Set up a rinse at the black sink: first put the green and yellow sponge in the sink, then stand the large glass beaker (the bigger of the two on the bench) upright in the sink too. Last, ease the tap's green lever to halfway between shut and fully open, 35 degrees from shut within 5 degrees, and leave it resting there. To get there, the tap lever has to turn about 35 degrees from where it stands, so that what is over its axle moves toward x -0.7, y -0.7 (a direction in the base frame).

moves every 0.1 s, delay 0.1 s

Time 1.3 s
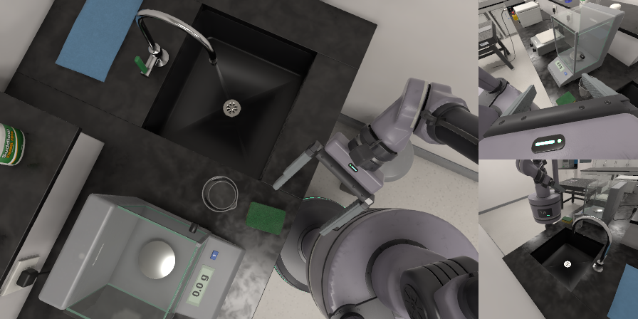C583 R527674249442559445428494570110e580573236

hold
R499504499500499499500
R498511498501497498500
R497523497503494497500
R495535495504491496500
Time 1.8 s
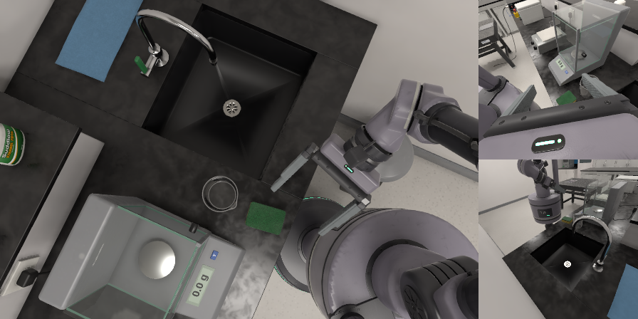C583 R527679248446562443425495566110e577574240

R494542494504491495500
R493545494504492495500
R493546494504492496500
R492546494503493497500
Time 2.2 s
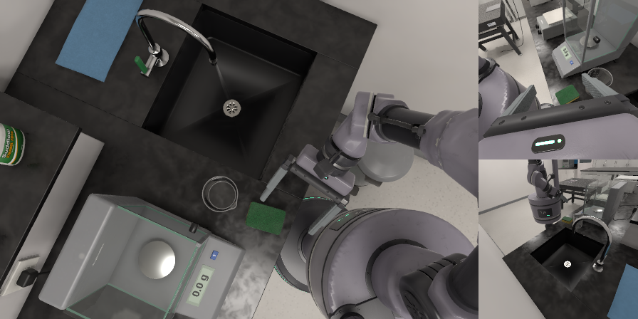C583 R524699245459567439416498554110e567582254

R491546494503494497500
R491547495504493497500
R491545496504492498500
R490543497504492498500
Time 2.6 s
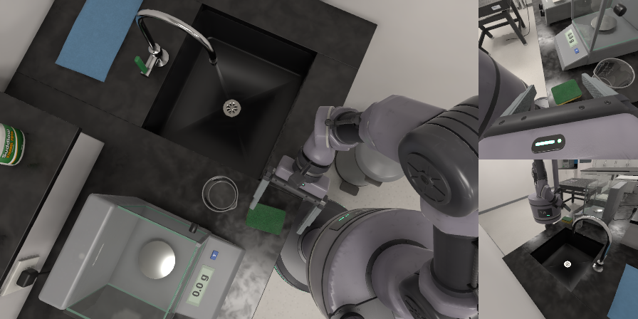C583 R520717243468570437411499545110e557591263

R491535498504494498500
R493523498503496499500
R497512499502498499500
hold
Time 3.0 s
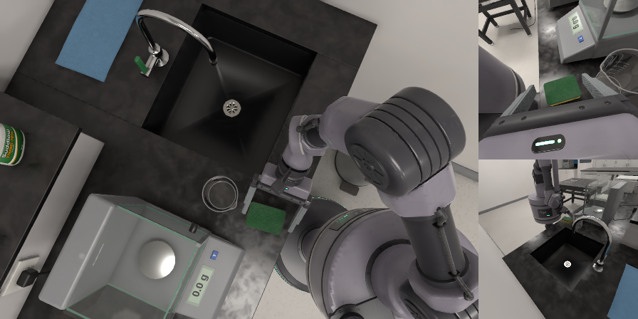C583 R517730241475573436407501536110e545603269

R500501501501500500500
hold
hold
R499502501
R499506501
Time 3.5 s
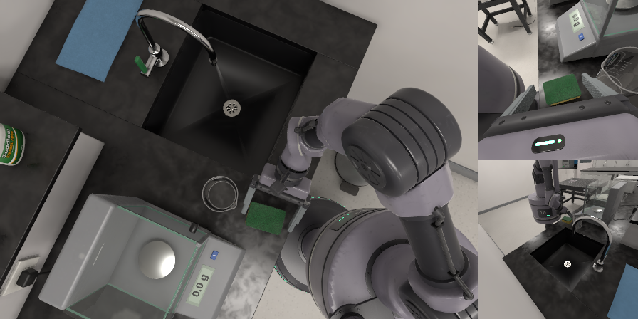C583 R517731242476574437407500536110e545604269

R499513500
R499520499
R499522498
R499520498
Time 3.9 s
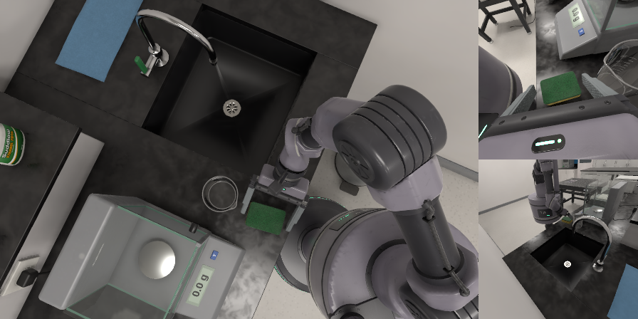C583 R516736242476573437407500536110e543608271

R500516498
R500510498
R499505499
hold
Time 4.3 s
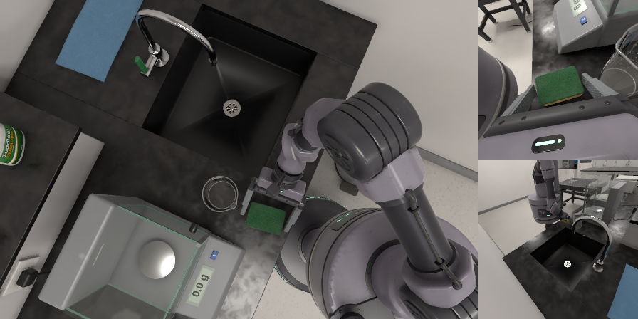C583 R516743241476573437407500536110e540615274

hold
R500500500500500500473
hold
hold
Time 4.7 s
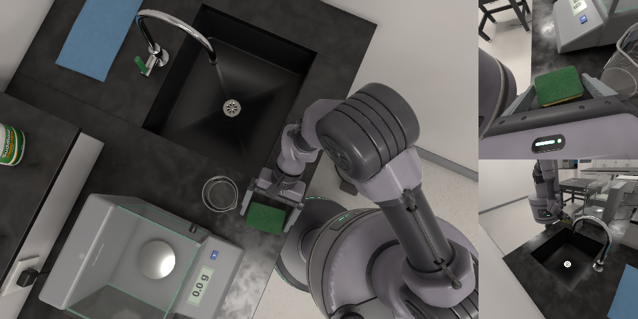C583 R516744240476574437407500536106e540615274

hold
hold
hold
hold
R500497500
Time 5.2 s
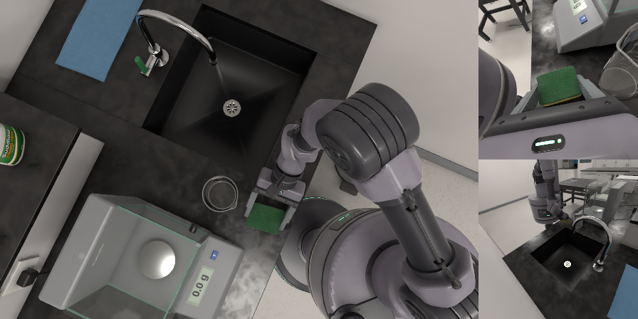C583 R516744241476574437407500536084e540615274

R501492500
R501484500
R500476500
R499474500
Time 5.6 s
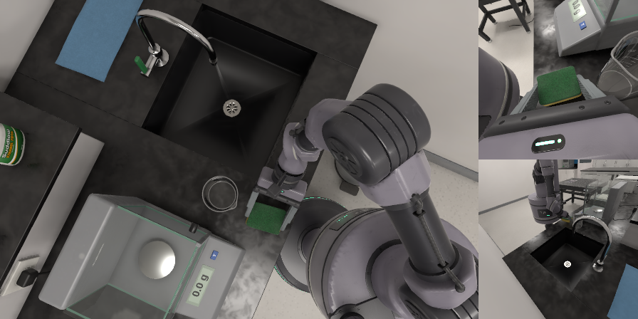C583 R516737241475574437407500537084e542608271

R500477499
R500484499
R500493500
hold
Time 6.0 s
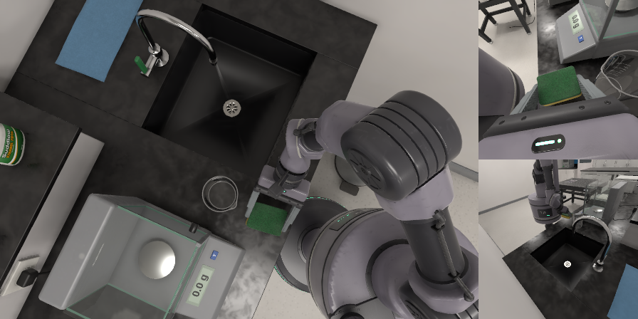C583 R516730241475574437407500537084e545602267

hold
R500500501
R503500506500502500500
R507501514501505500500
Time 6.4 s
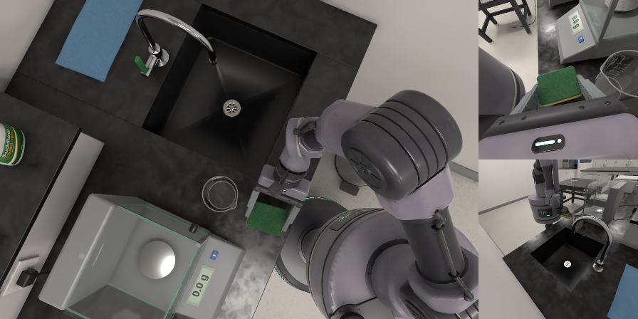C583 R516730242475574437407500538084e545603268

R513501527501510500500
R517502538501514500500
R515503545501516499500
R510503547501517499500
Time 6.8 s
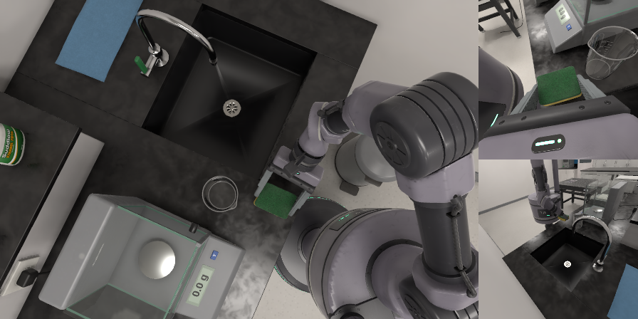C583 R523731257463574444416500555084e557603275

R503503547501518499500
R497503548501518499500
R491504548501518500500
R486504548501518500500
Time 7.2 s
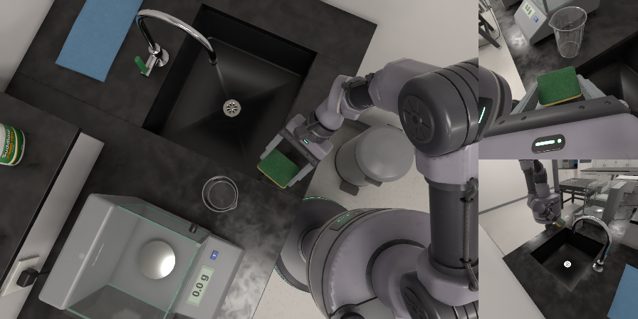C583 R522732278450575456434500575084e564607281

R482504549501518500500
R478504549501518500500
R475504548501519501500
R473504548501519501500
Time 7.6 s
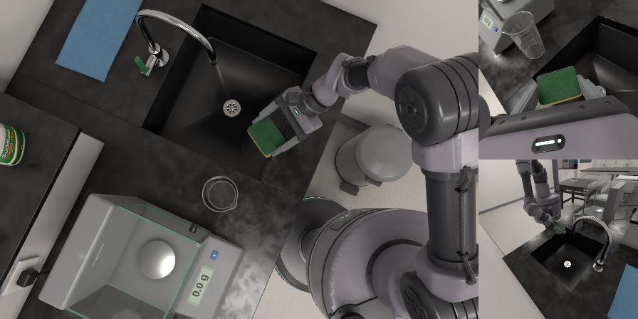C583 R513734299441575470456501590084e564612284

R472504548501519501500
R471504548501519501500
R472504548501518501500
R472505548501518501500
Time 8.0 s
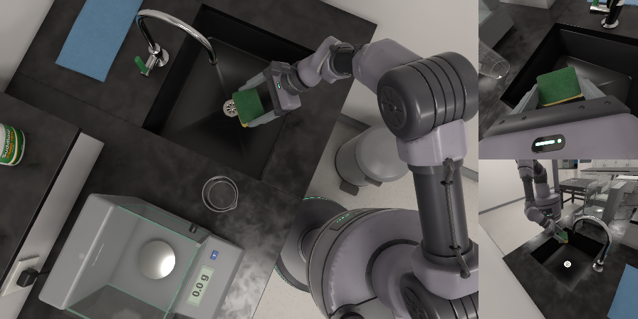C583 R501736320434574486481502598084e560619287

R472505547502519501500
R472505547502520501500
R472505547502519500500
R472505547502519500500
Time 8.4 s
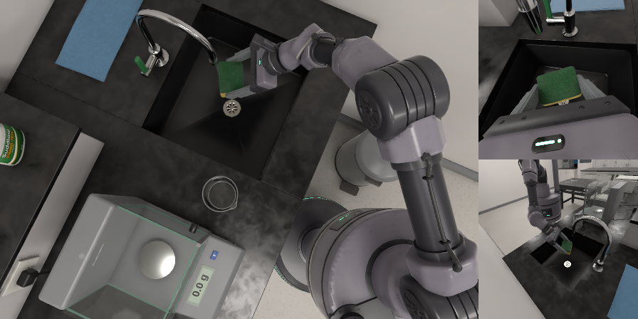C583 R489739340433574504508501600084e555628289

R473505545502519501500
R475505540502517501500
R481504530501513500500
R488502519501509500500
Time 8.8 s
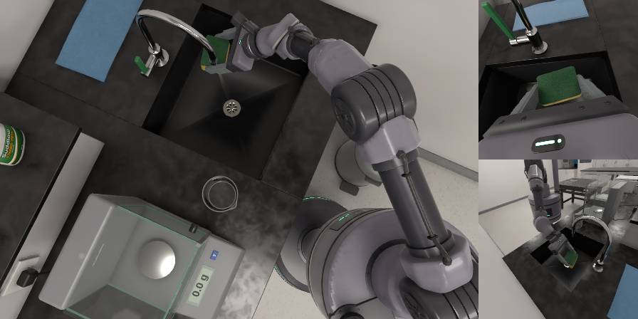C583 R480741356436574519530501595084e549638289

R494500510
hold
hold
R499500500501501500500
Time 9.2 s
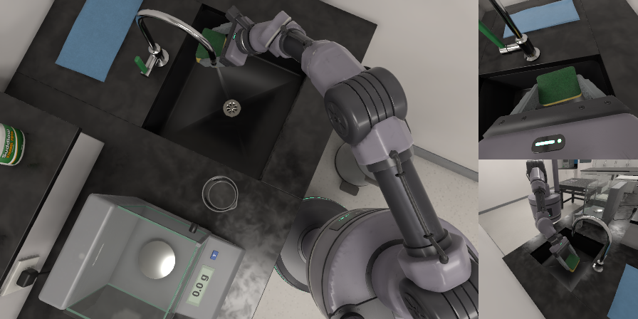C583 R478741359436574522534501594084e548639289

hold
R499500500
hold
R500503500
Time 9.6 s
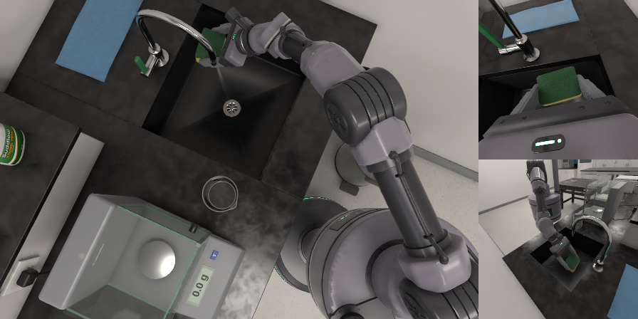C583 R478741359437574523535500594084e548639289

R500507500e500508500
R500513500e500514500
R500518500e500518500
R500522500e500521501
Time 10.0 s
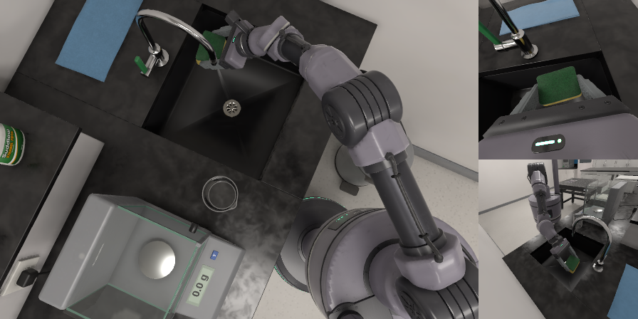C583 R478746359437574523535500594084e548642289

R500524500e500523501
R500522500e500522501
R500520500e500521500
R500521500e500522500
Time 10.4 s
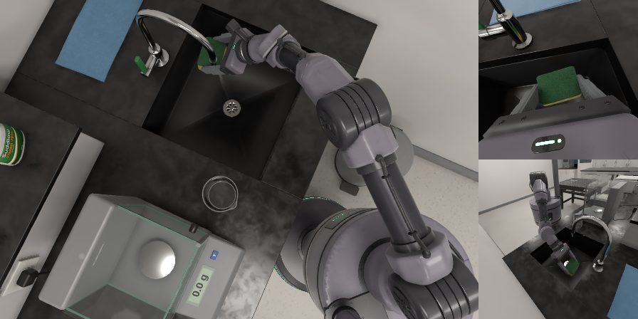C583 R478757359437574523535500594084e548654289

R500522500e500522500
R500521500e500522500
R500520500e500521500
R500522500e500523500
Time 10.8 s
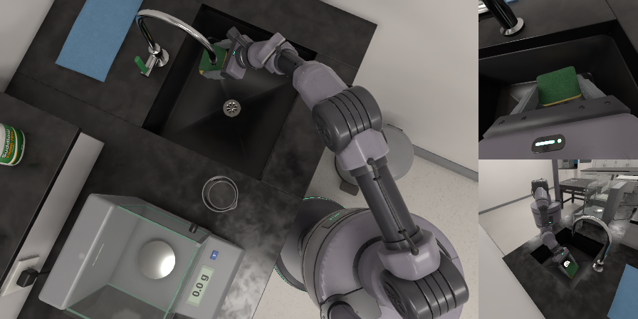C583 R478766359437574523535500594084e548664289

R500523500e500523500
R500523500e500523500
R500521500e500522500
R500522500e500523500
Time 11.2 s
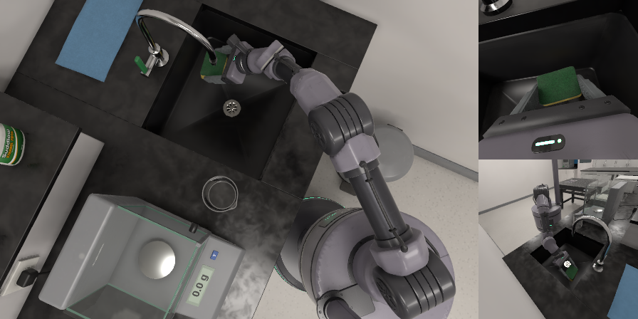C583 R478777359437574523535500594084e548674289

R500522500e500522500
R500523500e500523500
R500522500e500522500
R500520500e500520500
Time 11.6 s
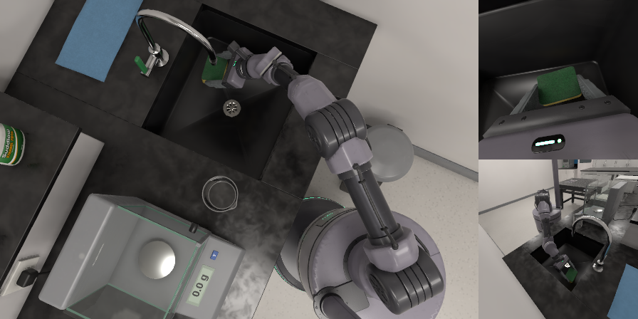C583 R478787359437574523535500594084e548684289

R500515500e500516499
R500509500e500511499
R500504500
hold
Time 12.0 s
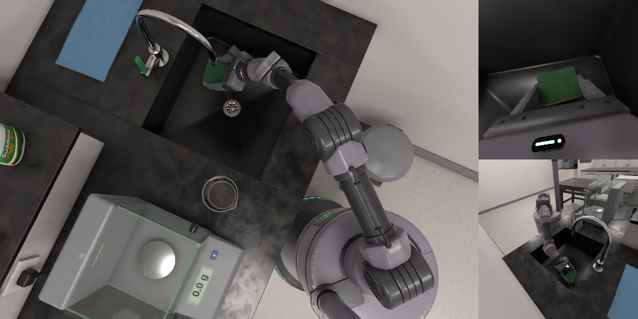C583 R478791359437574523535500594084e548689289

hold
hold
hold
R500504500
R500507500
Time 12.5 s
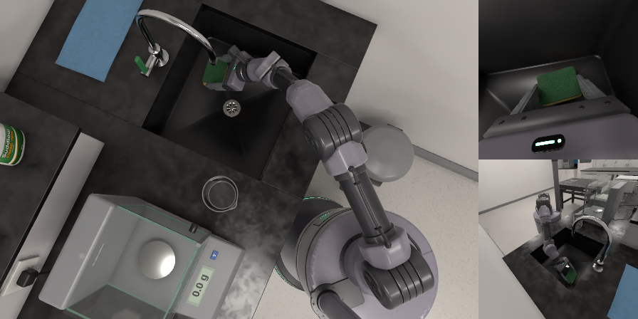C583 R478791359437574523535500594084e548689289

R500507500
R500505500500499500526
R500503500
hold
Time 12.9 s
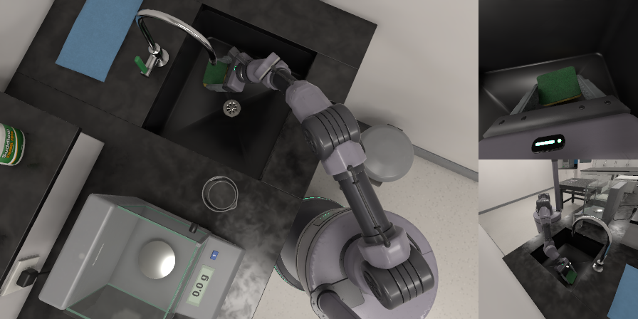C583 R478794359436574523534500594084e548691289

hold
hold
hold
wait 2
R501493500
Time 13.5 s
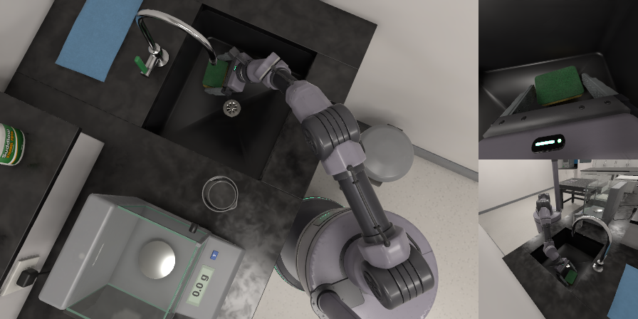C583 R478794359436574523534500594110e548691289

R503484498
R506472493
R508462488500500500500
R509457481
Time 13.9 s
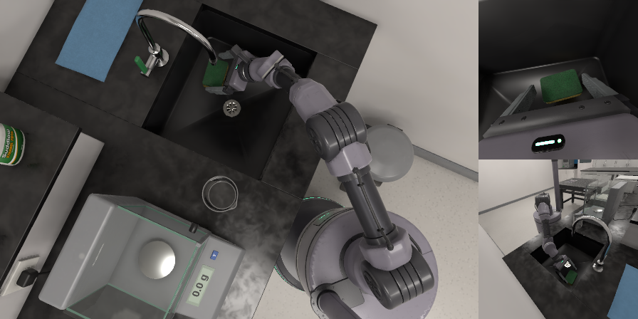C583 R480782356436573524534499594110e550679287

R509458475
R509459472499499500500
R509460470
R509461468499498500500
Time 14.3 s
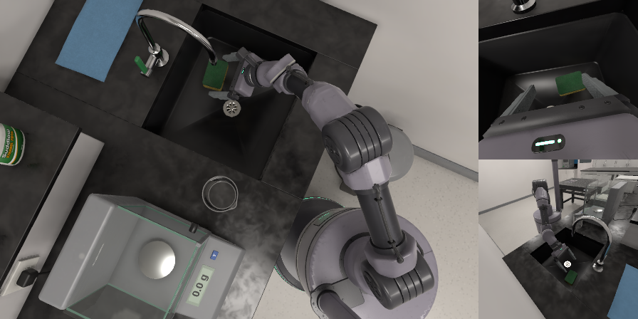C583 R485764345436573524534499594110e553658277

R509462467
R509462467
R508463466499499500500
R507465464
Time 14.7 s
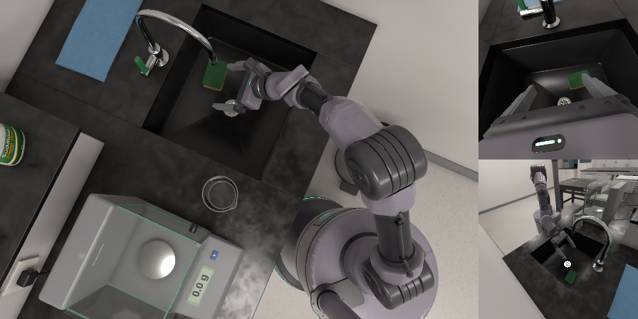C583 R489747330435573524533499594110e559641264

R507466463
R506466462
R506467461499498500500
R506468460
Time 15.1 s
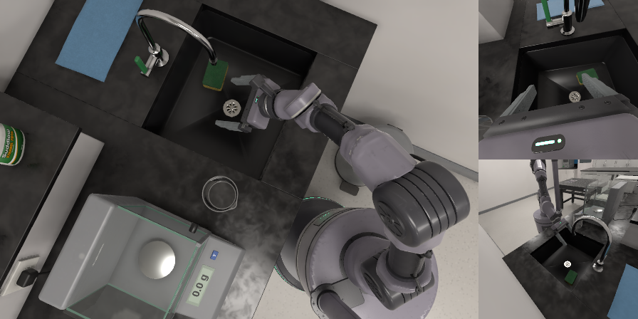C583 R492732314435572523533499594110e566629247

R505469460
R504470459
R504472458
R504473457
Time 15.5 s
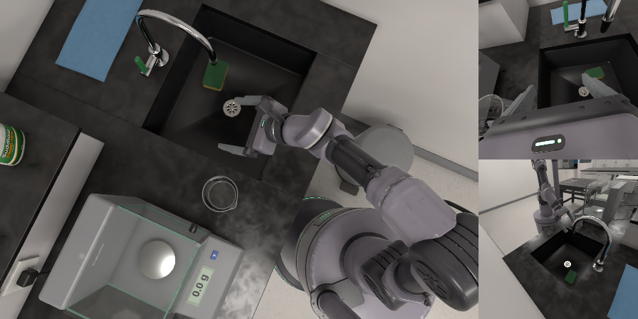C583 R494718296435572523533499595110e575622228

R504475456
R504479454499499499500
R503484452
R502493451499498499500
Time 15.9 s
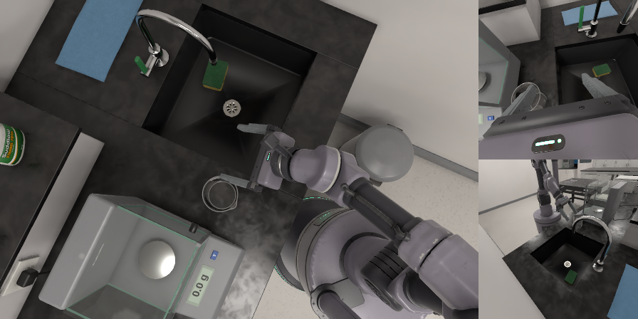C583 R496709276435573523532499595110e588620210

R502503453
R500511460498498499500
R499515468
R499513478499498499500
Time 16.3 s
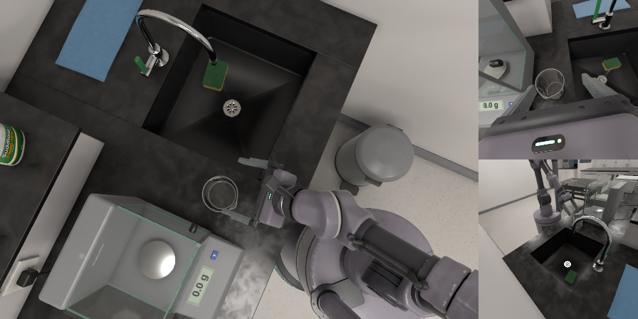C583 R496713259436574521531499595110e596621206

R500508486
R500503493499499500500
hold
hold
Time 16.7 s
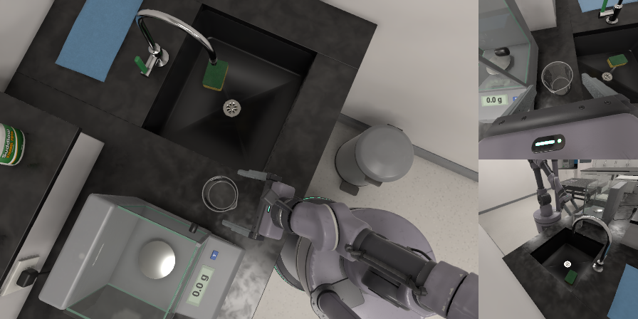C583 R496715255436574520530500596110e596621206

R498503500
R496506500
R494509501
R493512501
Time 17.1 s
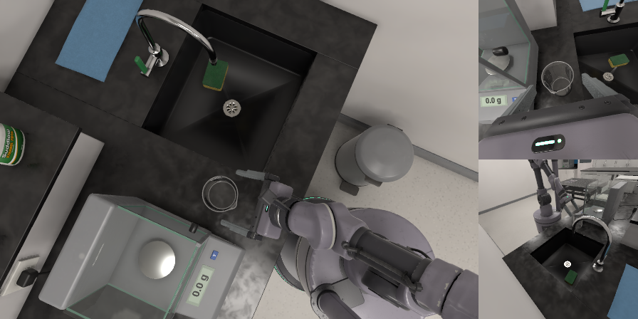C583 R494717255436574520529500596110e593620208

R492512502
R493511502
R494510501
R494510501
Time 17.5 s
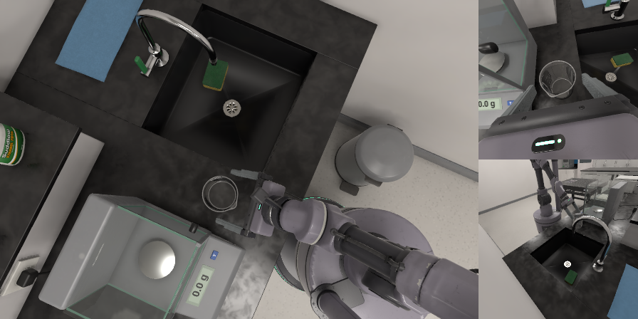C583 R492722256436574520529500596110e588620211

R494509502
R494509502
R494510501
R494511502
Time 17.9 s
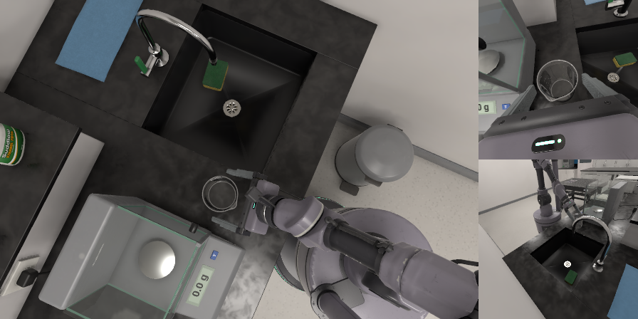C583 R488727256436574520529500596110e581620215

R493512503
R492513503
R492513503
R493512502
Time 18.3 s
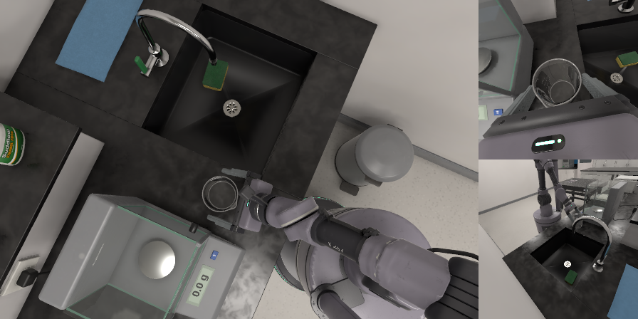C583 R485733258436574520529500596110e573621220

R495510502
R496506501
hold
R500501500
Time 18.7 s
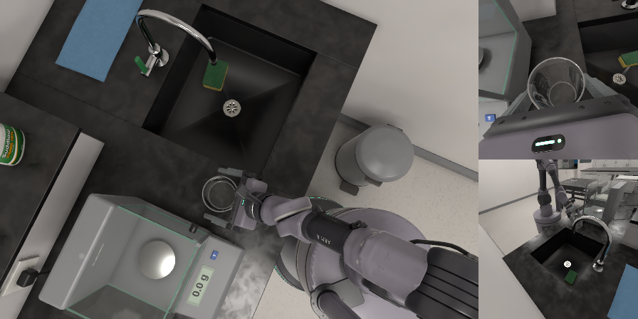C583 R483736258436574520529500596110e569622222

hold
R500500500500500500464
hold
hold
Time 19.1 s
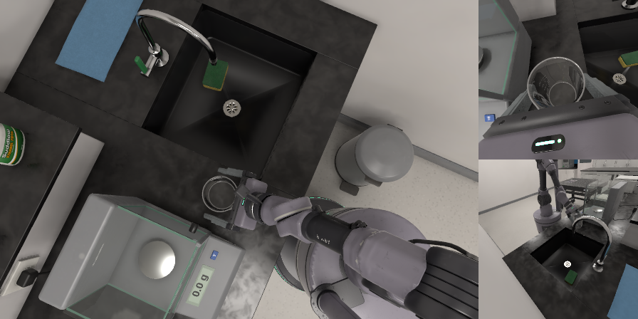C583 R483736258436574520529500596110e569622222

hold
hold
hold
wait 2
R500498500500500500490
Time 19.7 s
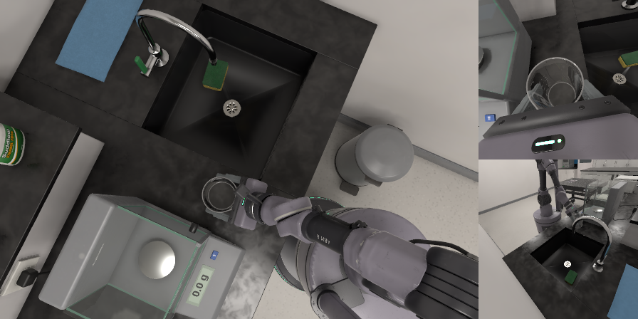C583 R483736258436574520529500596079e569622222

R500495500
R500491500
R500487500
R500485500
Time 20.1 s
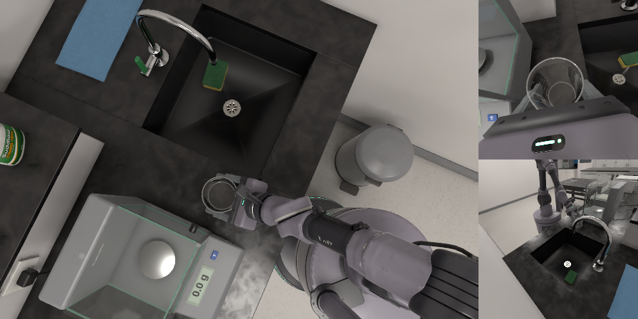C583 R483733258436574520529500596079e572621220

R500486500
R500488500
R500489500
R500491500
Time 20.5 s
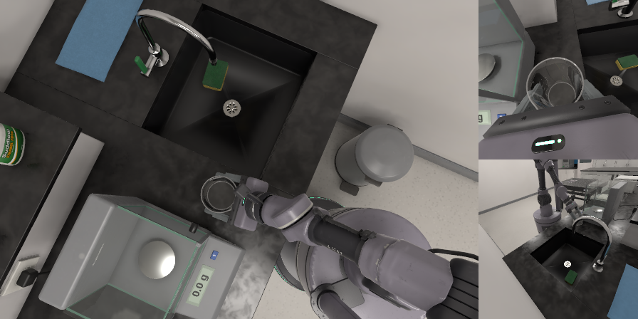C583 R483728258436574520529500596079e577620217

R500493500
R500495501
hold
hold
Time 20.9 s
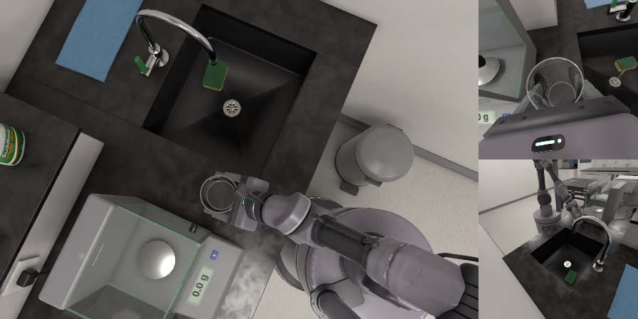C583 R483725258436574520529500596079e578620217

hold
R500499507500501500500
R500499516500503500500
R500499531500506500500
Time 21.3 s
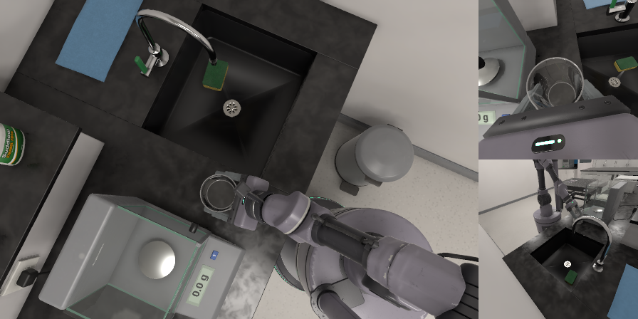C583 R483725261436574520530500595079e577620218

R499498543500508500500
R498501550501508500500
R498505552501508500500
R496509551501506500500
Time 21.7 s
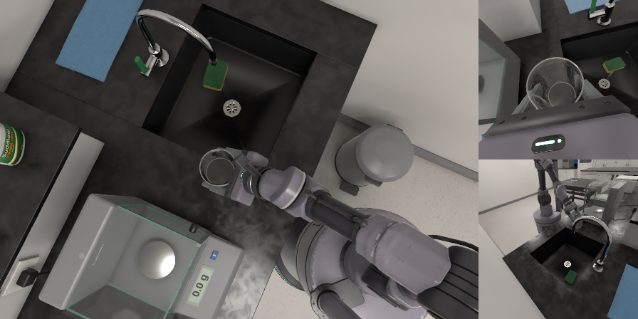C583 R483726279439574526540500592079e570622226

R495514549501504500500
R493521545
R491526541501502501500
R490532536501502501500
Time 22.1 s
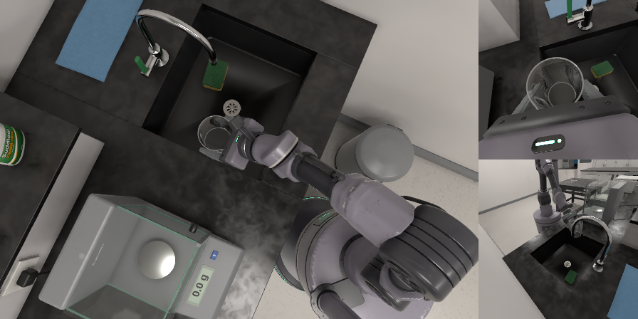C583 R480734300440575529544501590079e559629241

R489537530501503500500
R488541524501503500500
R488544519501503500500
R488545516501503501500
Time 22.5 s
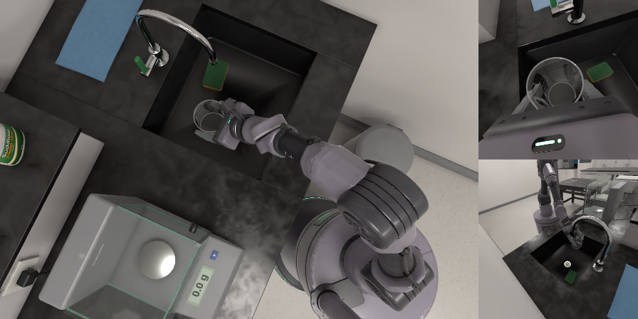C583 R475752312441575531547501588079e547641255

R488545513501503501500
R490543510501503500500
R493539508
R495533505501501500500
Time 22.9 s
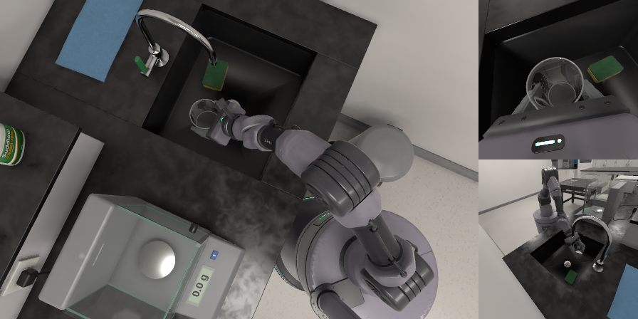C583 R470772317442574534550500586079e538655264

R496528503
R498523501
R500518500500501500500
R501512500
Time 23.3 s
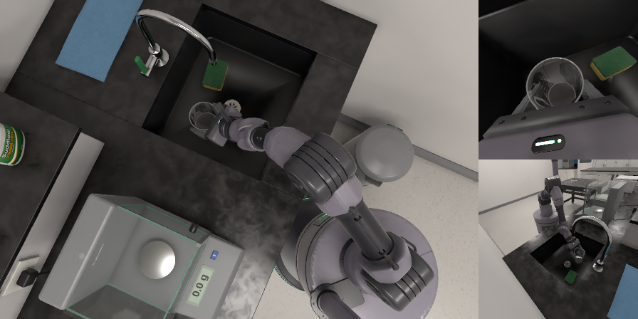C583 R469782319442574534551500586079e535662267

R500507500500500500527
hold
R500501500
hold
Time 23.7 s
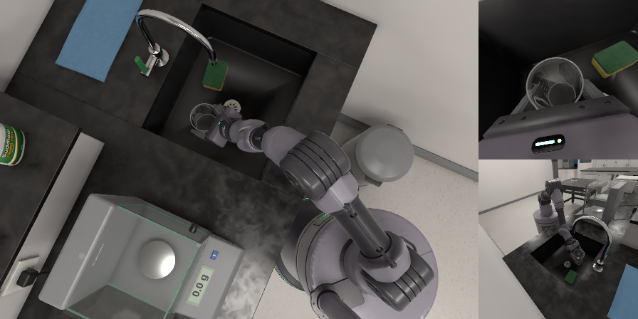C583 R469786319442574535551500586104e533665268

hold
hold
R502492499
R505483497
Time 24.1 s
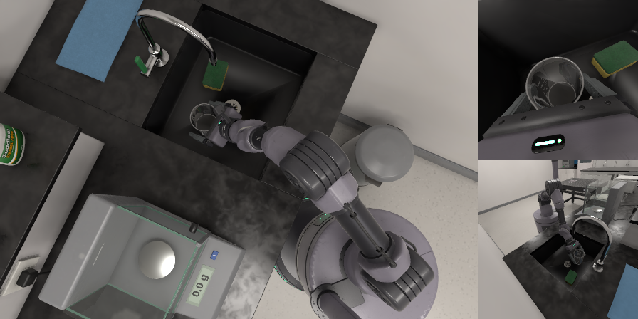C583 R469785319442574535551500586106e534664268

R510471494
R512459494500501500500
R508452497500503499500
R500450502500506498460
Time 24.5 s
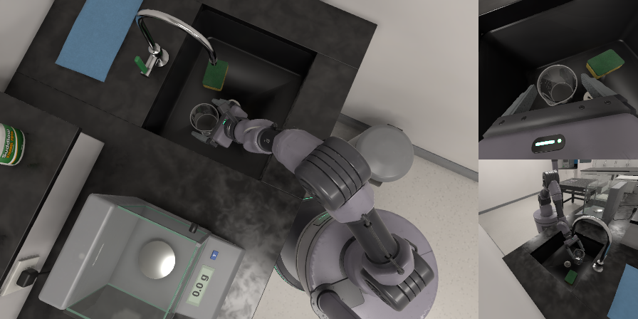C583 R474768317443574536553500585106e541650261

R488452508499510497460
R478454512498512497460
R472457513498514498500
R469457513499515499461
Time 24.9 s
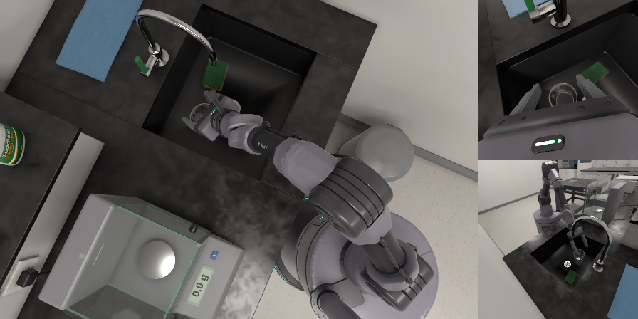C583 R466748321453576544567499574066e542642252

R467457511499516499500
R467458510499517499500
R468460510501517500500
R470462511503517501500
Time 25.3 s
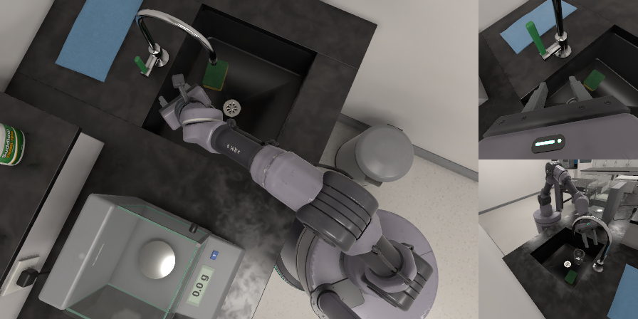C583 R452730325465578553583500555046e535645248

R472464512505516502500
R475468513507515502500
R480474513507513503500
R485480512507511503500
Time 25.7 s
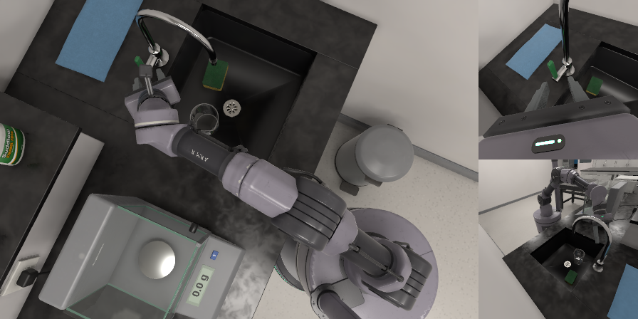C583 R441716331476573564594499535046e526654247

R490486508506508502500
R494492504504504502500
R497497502502502501500
hold
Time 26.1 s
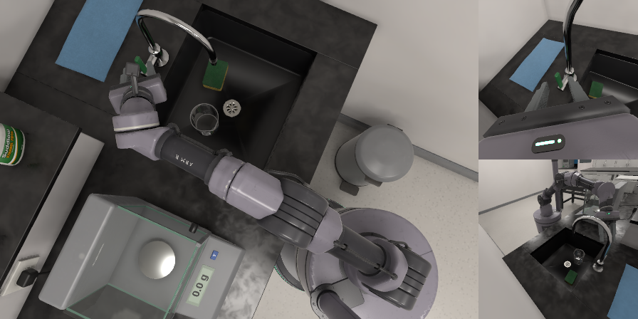C583 R439712333480569570596500527046e522659247

R499500501501500500500
hold
hold
R499503503
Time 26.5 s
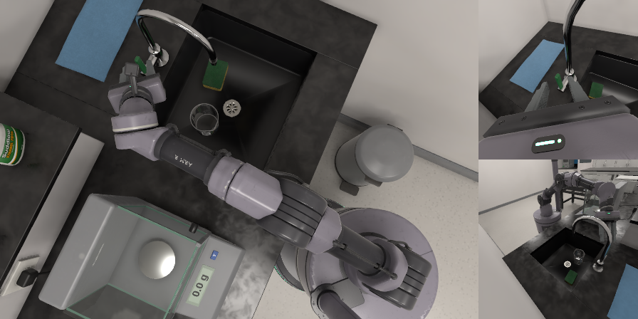C583 R438712333480568570596500527046e522659247

R498507507
R497513513
R495516518
R495516518
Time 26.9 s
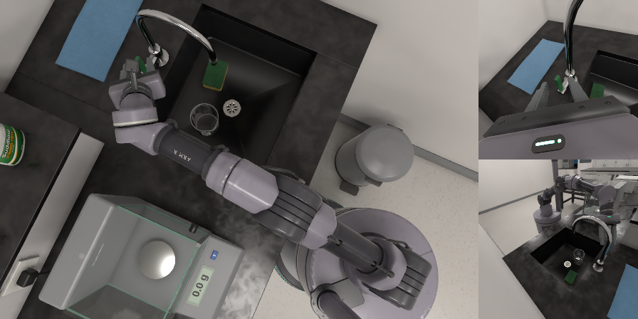C583 R437717338481568570596499527046e519665251

R495514515
R497510510
R498506507
R499502503
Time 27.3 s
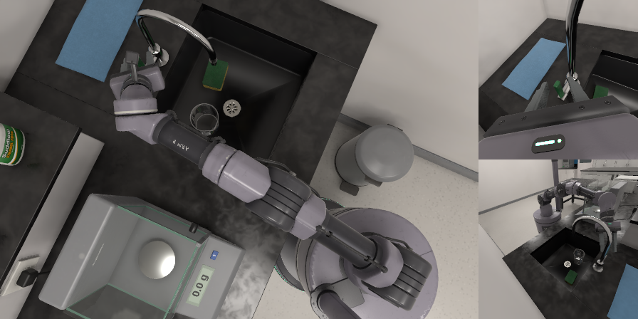C583 R436722343481568570596499527046e517672254

hold
hold
R500500500500500500467
hold
hold
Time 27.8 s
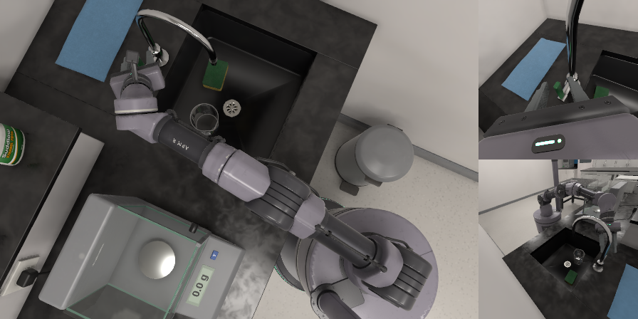C583 R436722343481568570596500527046e517672254

hold
hold
hold
hold
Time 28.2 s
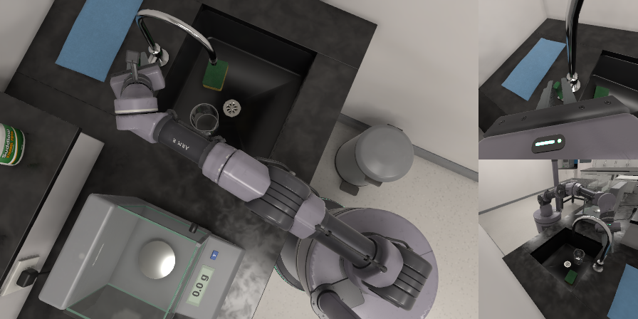C583 R436722343480568570596500527018e517672254

R500500500500500501500
R501500499500500503494
R503500498500500506500
R505500497499499509500
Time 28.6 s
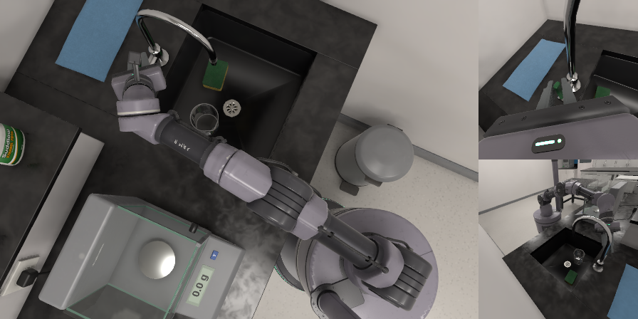C583 R436722343478567571596502527018e518670254

R507501496498499511500
R509501496498499513500
R509502495498499513500
R509502495497499513500
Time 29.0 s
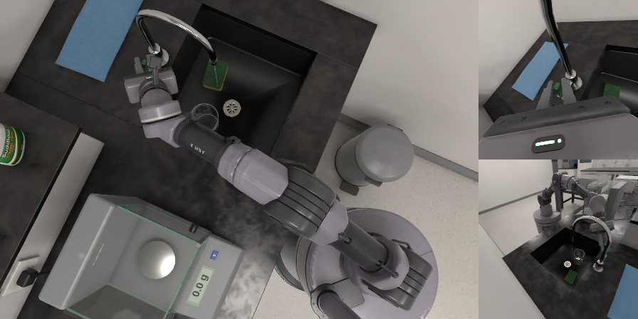C583 R439722341464561570593521529018e527655251

R508503496498498512500
R507503497498498510500
R506502498498499508500
R505503498499499507500
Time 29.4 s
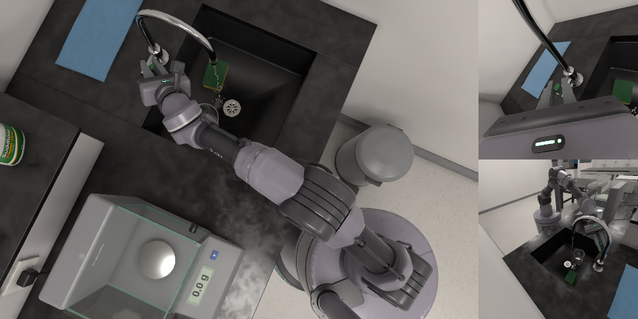C583 R442723340454556569589535531018e532650251

R504502498499498506500
R504503498499498505500
R503502498499499504500
R502502498499499503500
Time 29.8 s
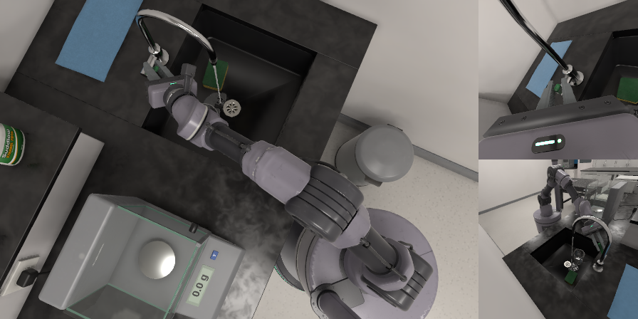C583 R443724339448552568585542532018e534648251

R502502499
R501502499499499501500
hold
hold
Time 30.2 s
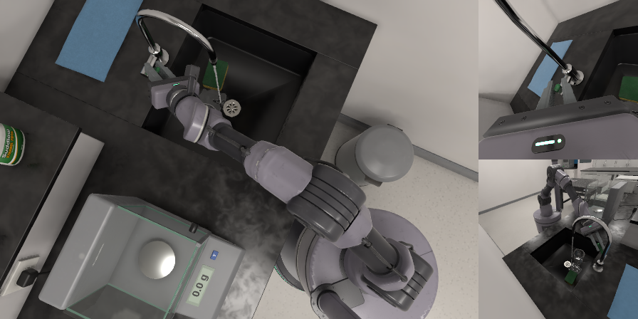C583 R444724339447551568584544533018e534648251

hold
hold
hold
hold
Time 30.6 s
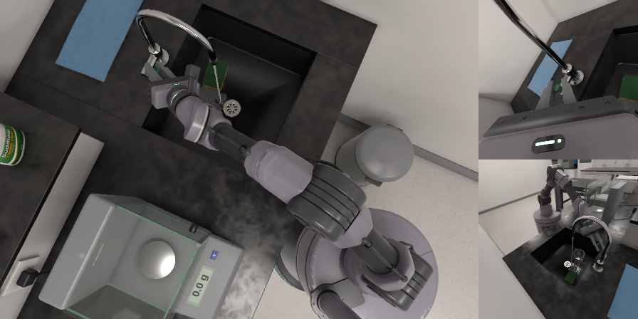C583 R444724339447551568584544533018e534648251

hold
R501501499499499499528
hold
hold
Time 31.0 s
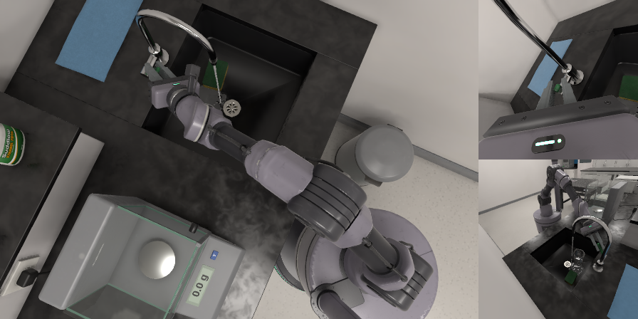C583 R444724339447552567584544533030e534648252

R500500500
hold
R502497498
R505494494
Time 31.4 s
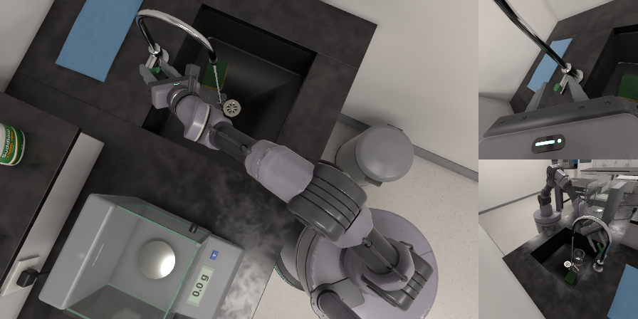C583 R444724338447552567584544533046e535647251

R510488487
R514482479500500500540
R516477473500500500540
R515476470500500500540
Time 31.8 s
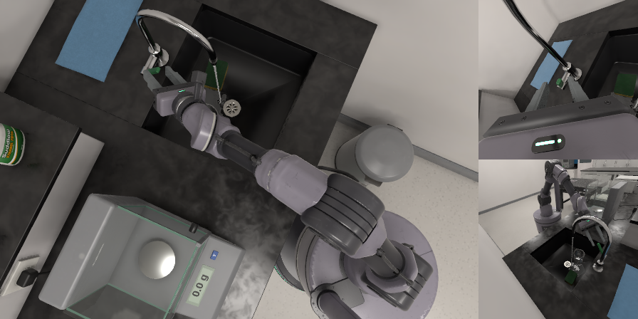C583 R449716330446551567583544533046e541639245

R512479471500500500540
R509483475500500499540
R506487482500500499534
R503492488
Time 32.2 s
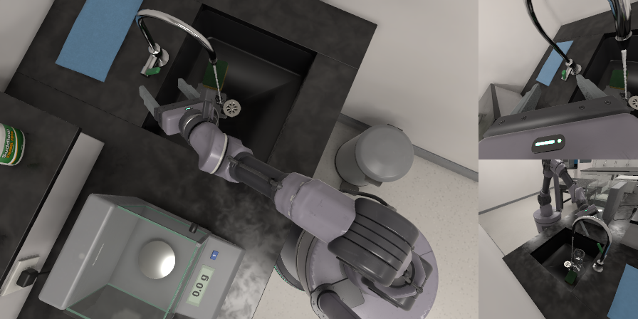C583 R454708319446551567583544534086e548632237

R502496494
hold
hold
hold
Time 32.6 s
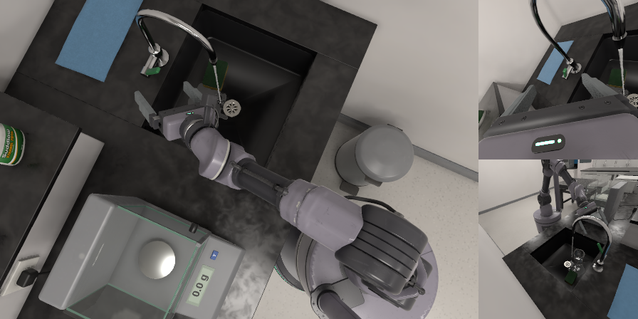C583 R454707317446551567583544534109e549631235

hold
hold
hold
hold
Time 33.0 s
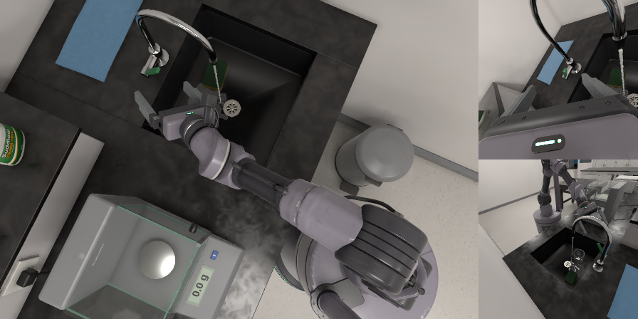C583 R454707317446551567583544534109e549631235

hold
hold
hold
hold
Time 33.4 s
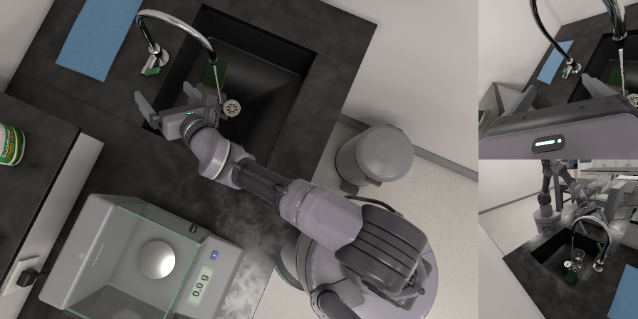C583 R454707317446551567583544534109e549631235

hold
hold
hold
hold
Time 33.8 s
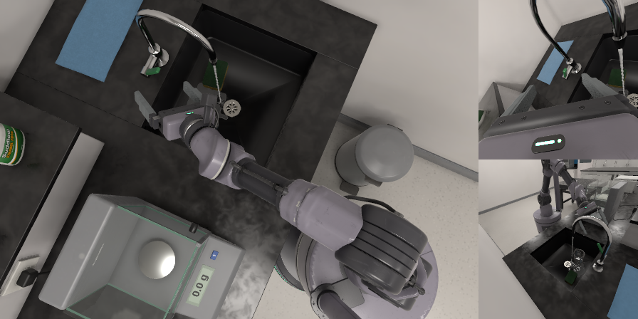C583 R454707317446551567583544534109e549631235

hold
hold
hold
hold
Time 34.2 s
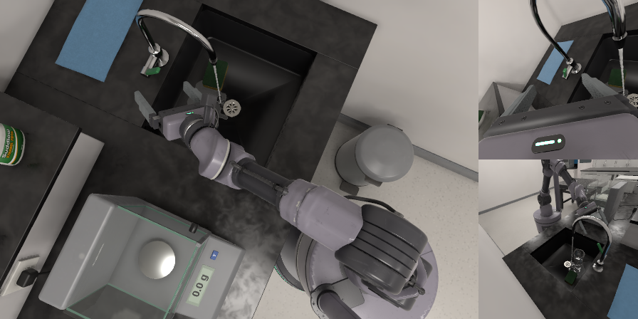C583 R454707317446551567583544534109e549631235

hold
hold
hold
hold
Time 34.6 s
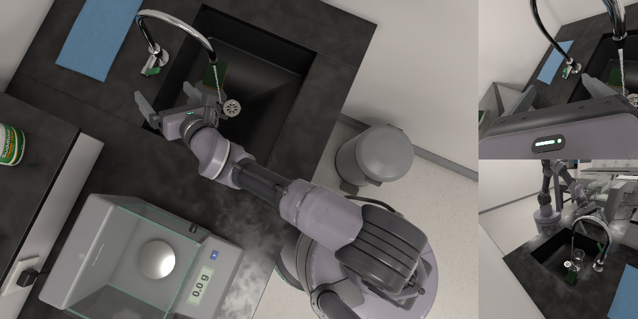C583 R454707317446551567583544534109e549631235

done
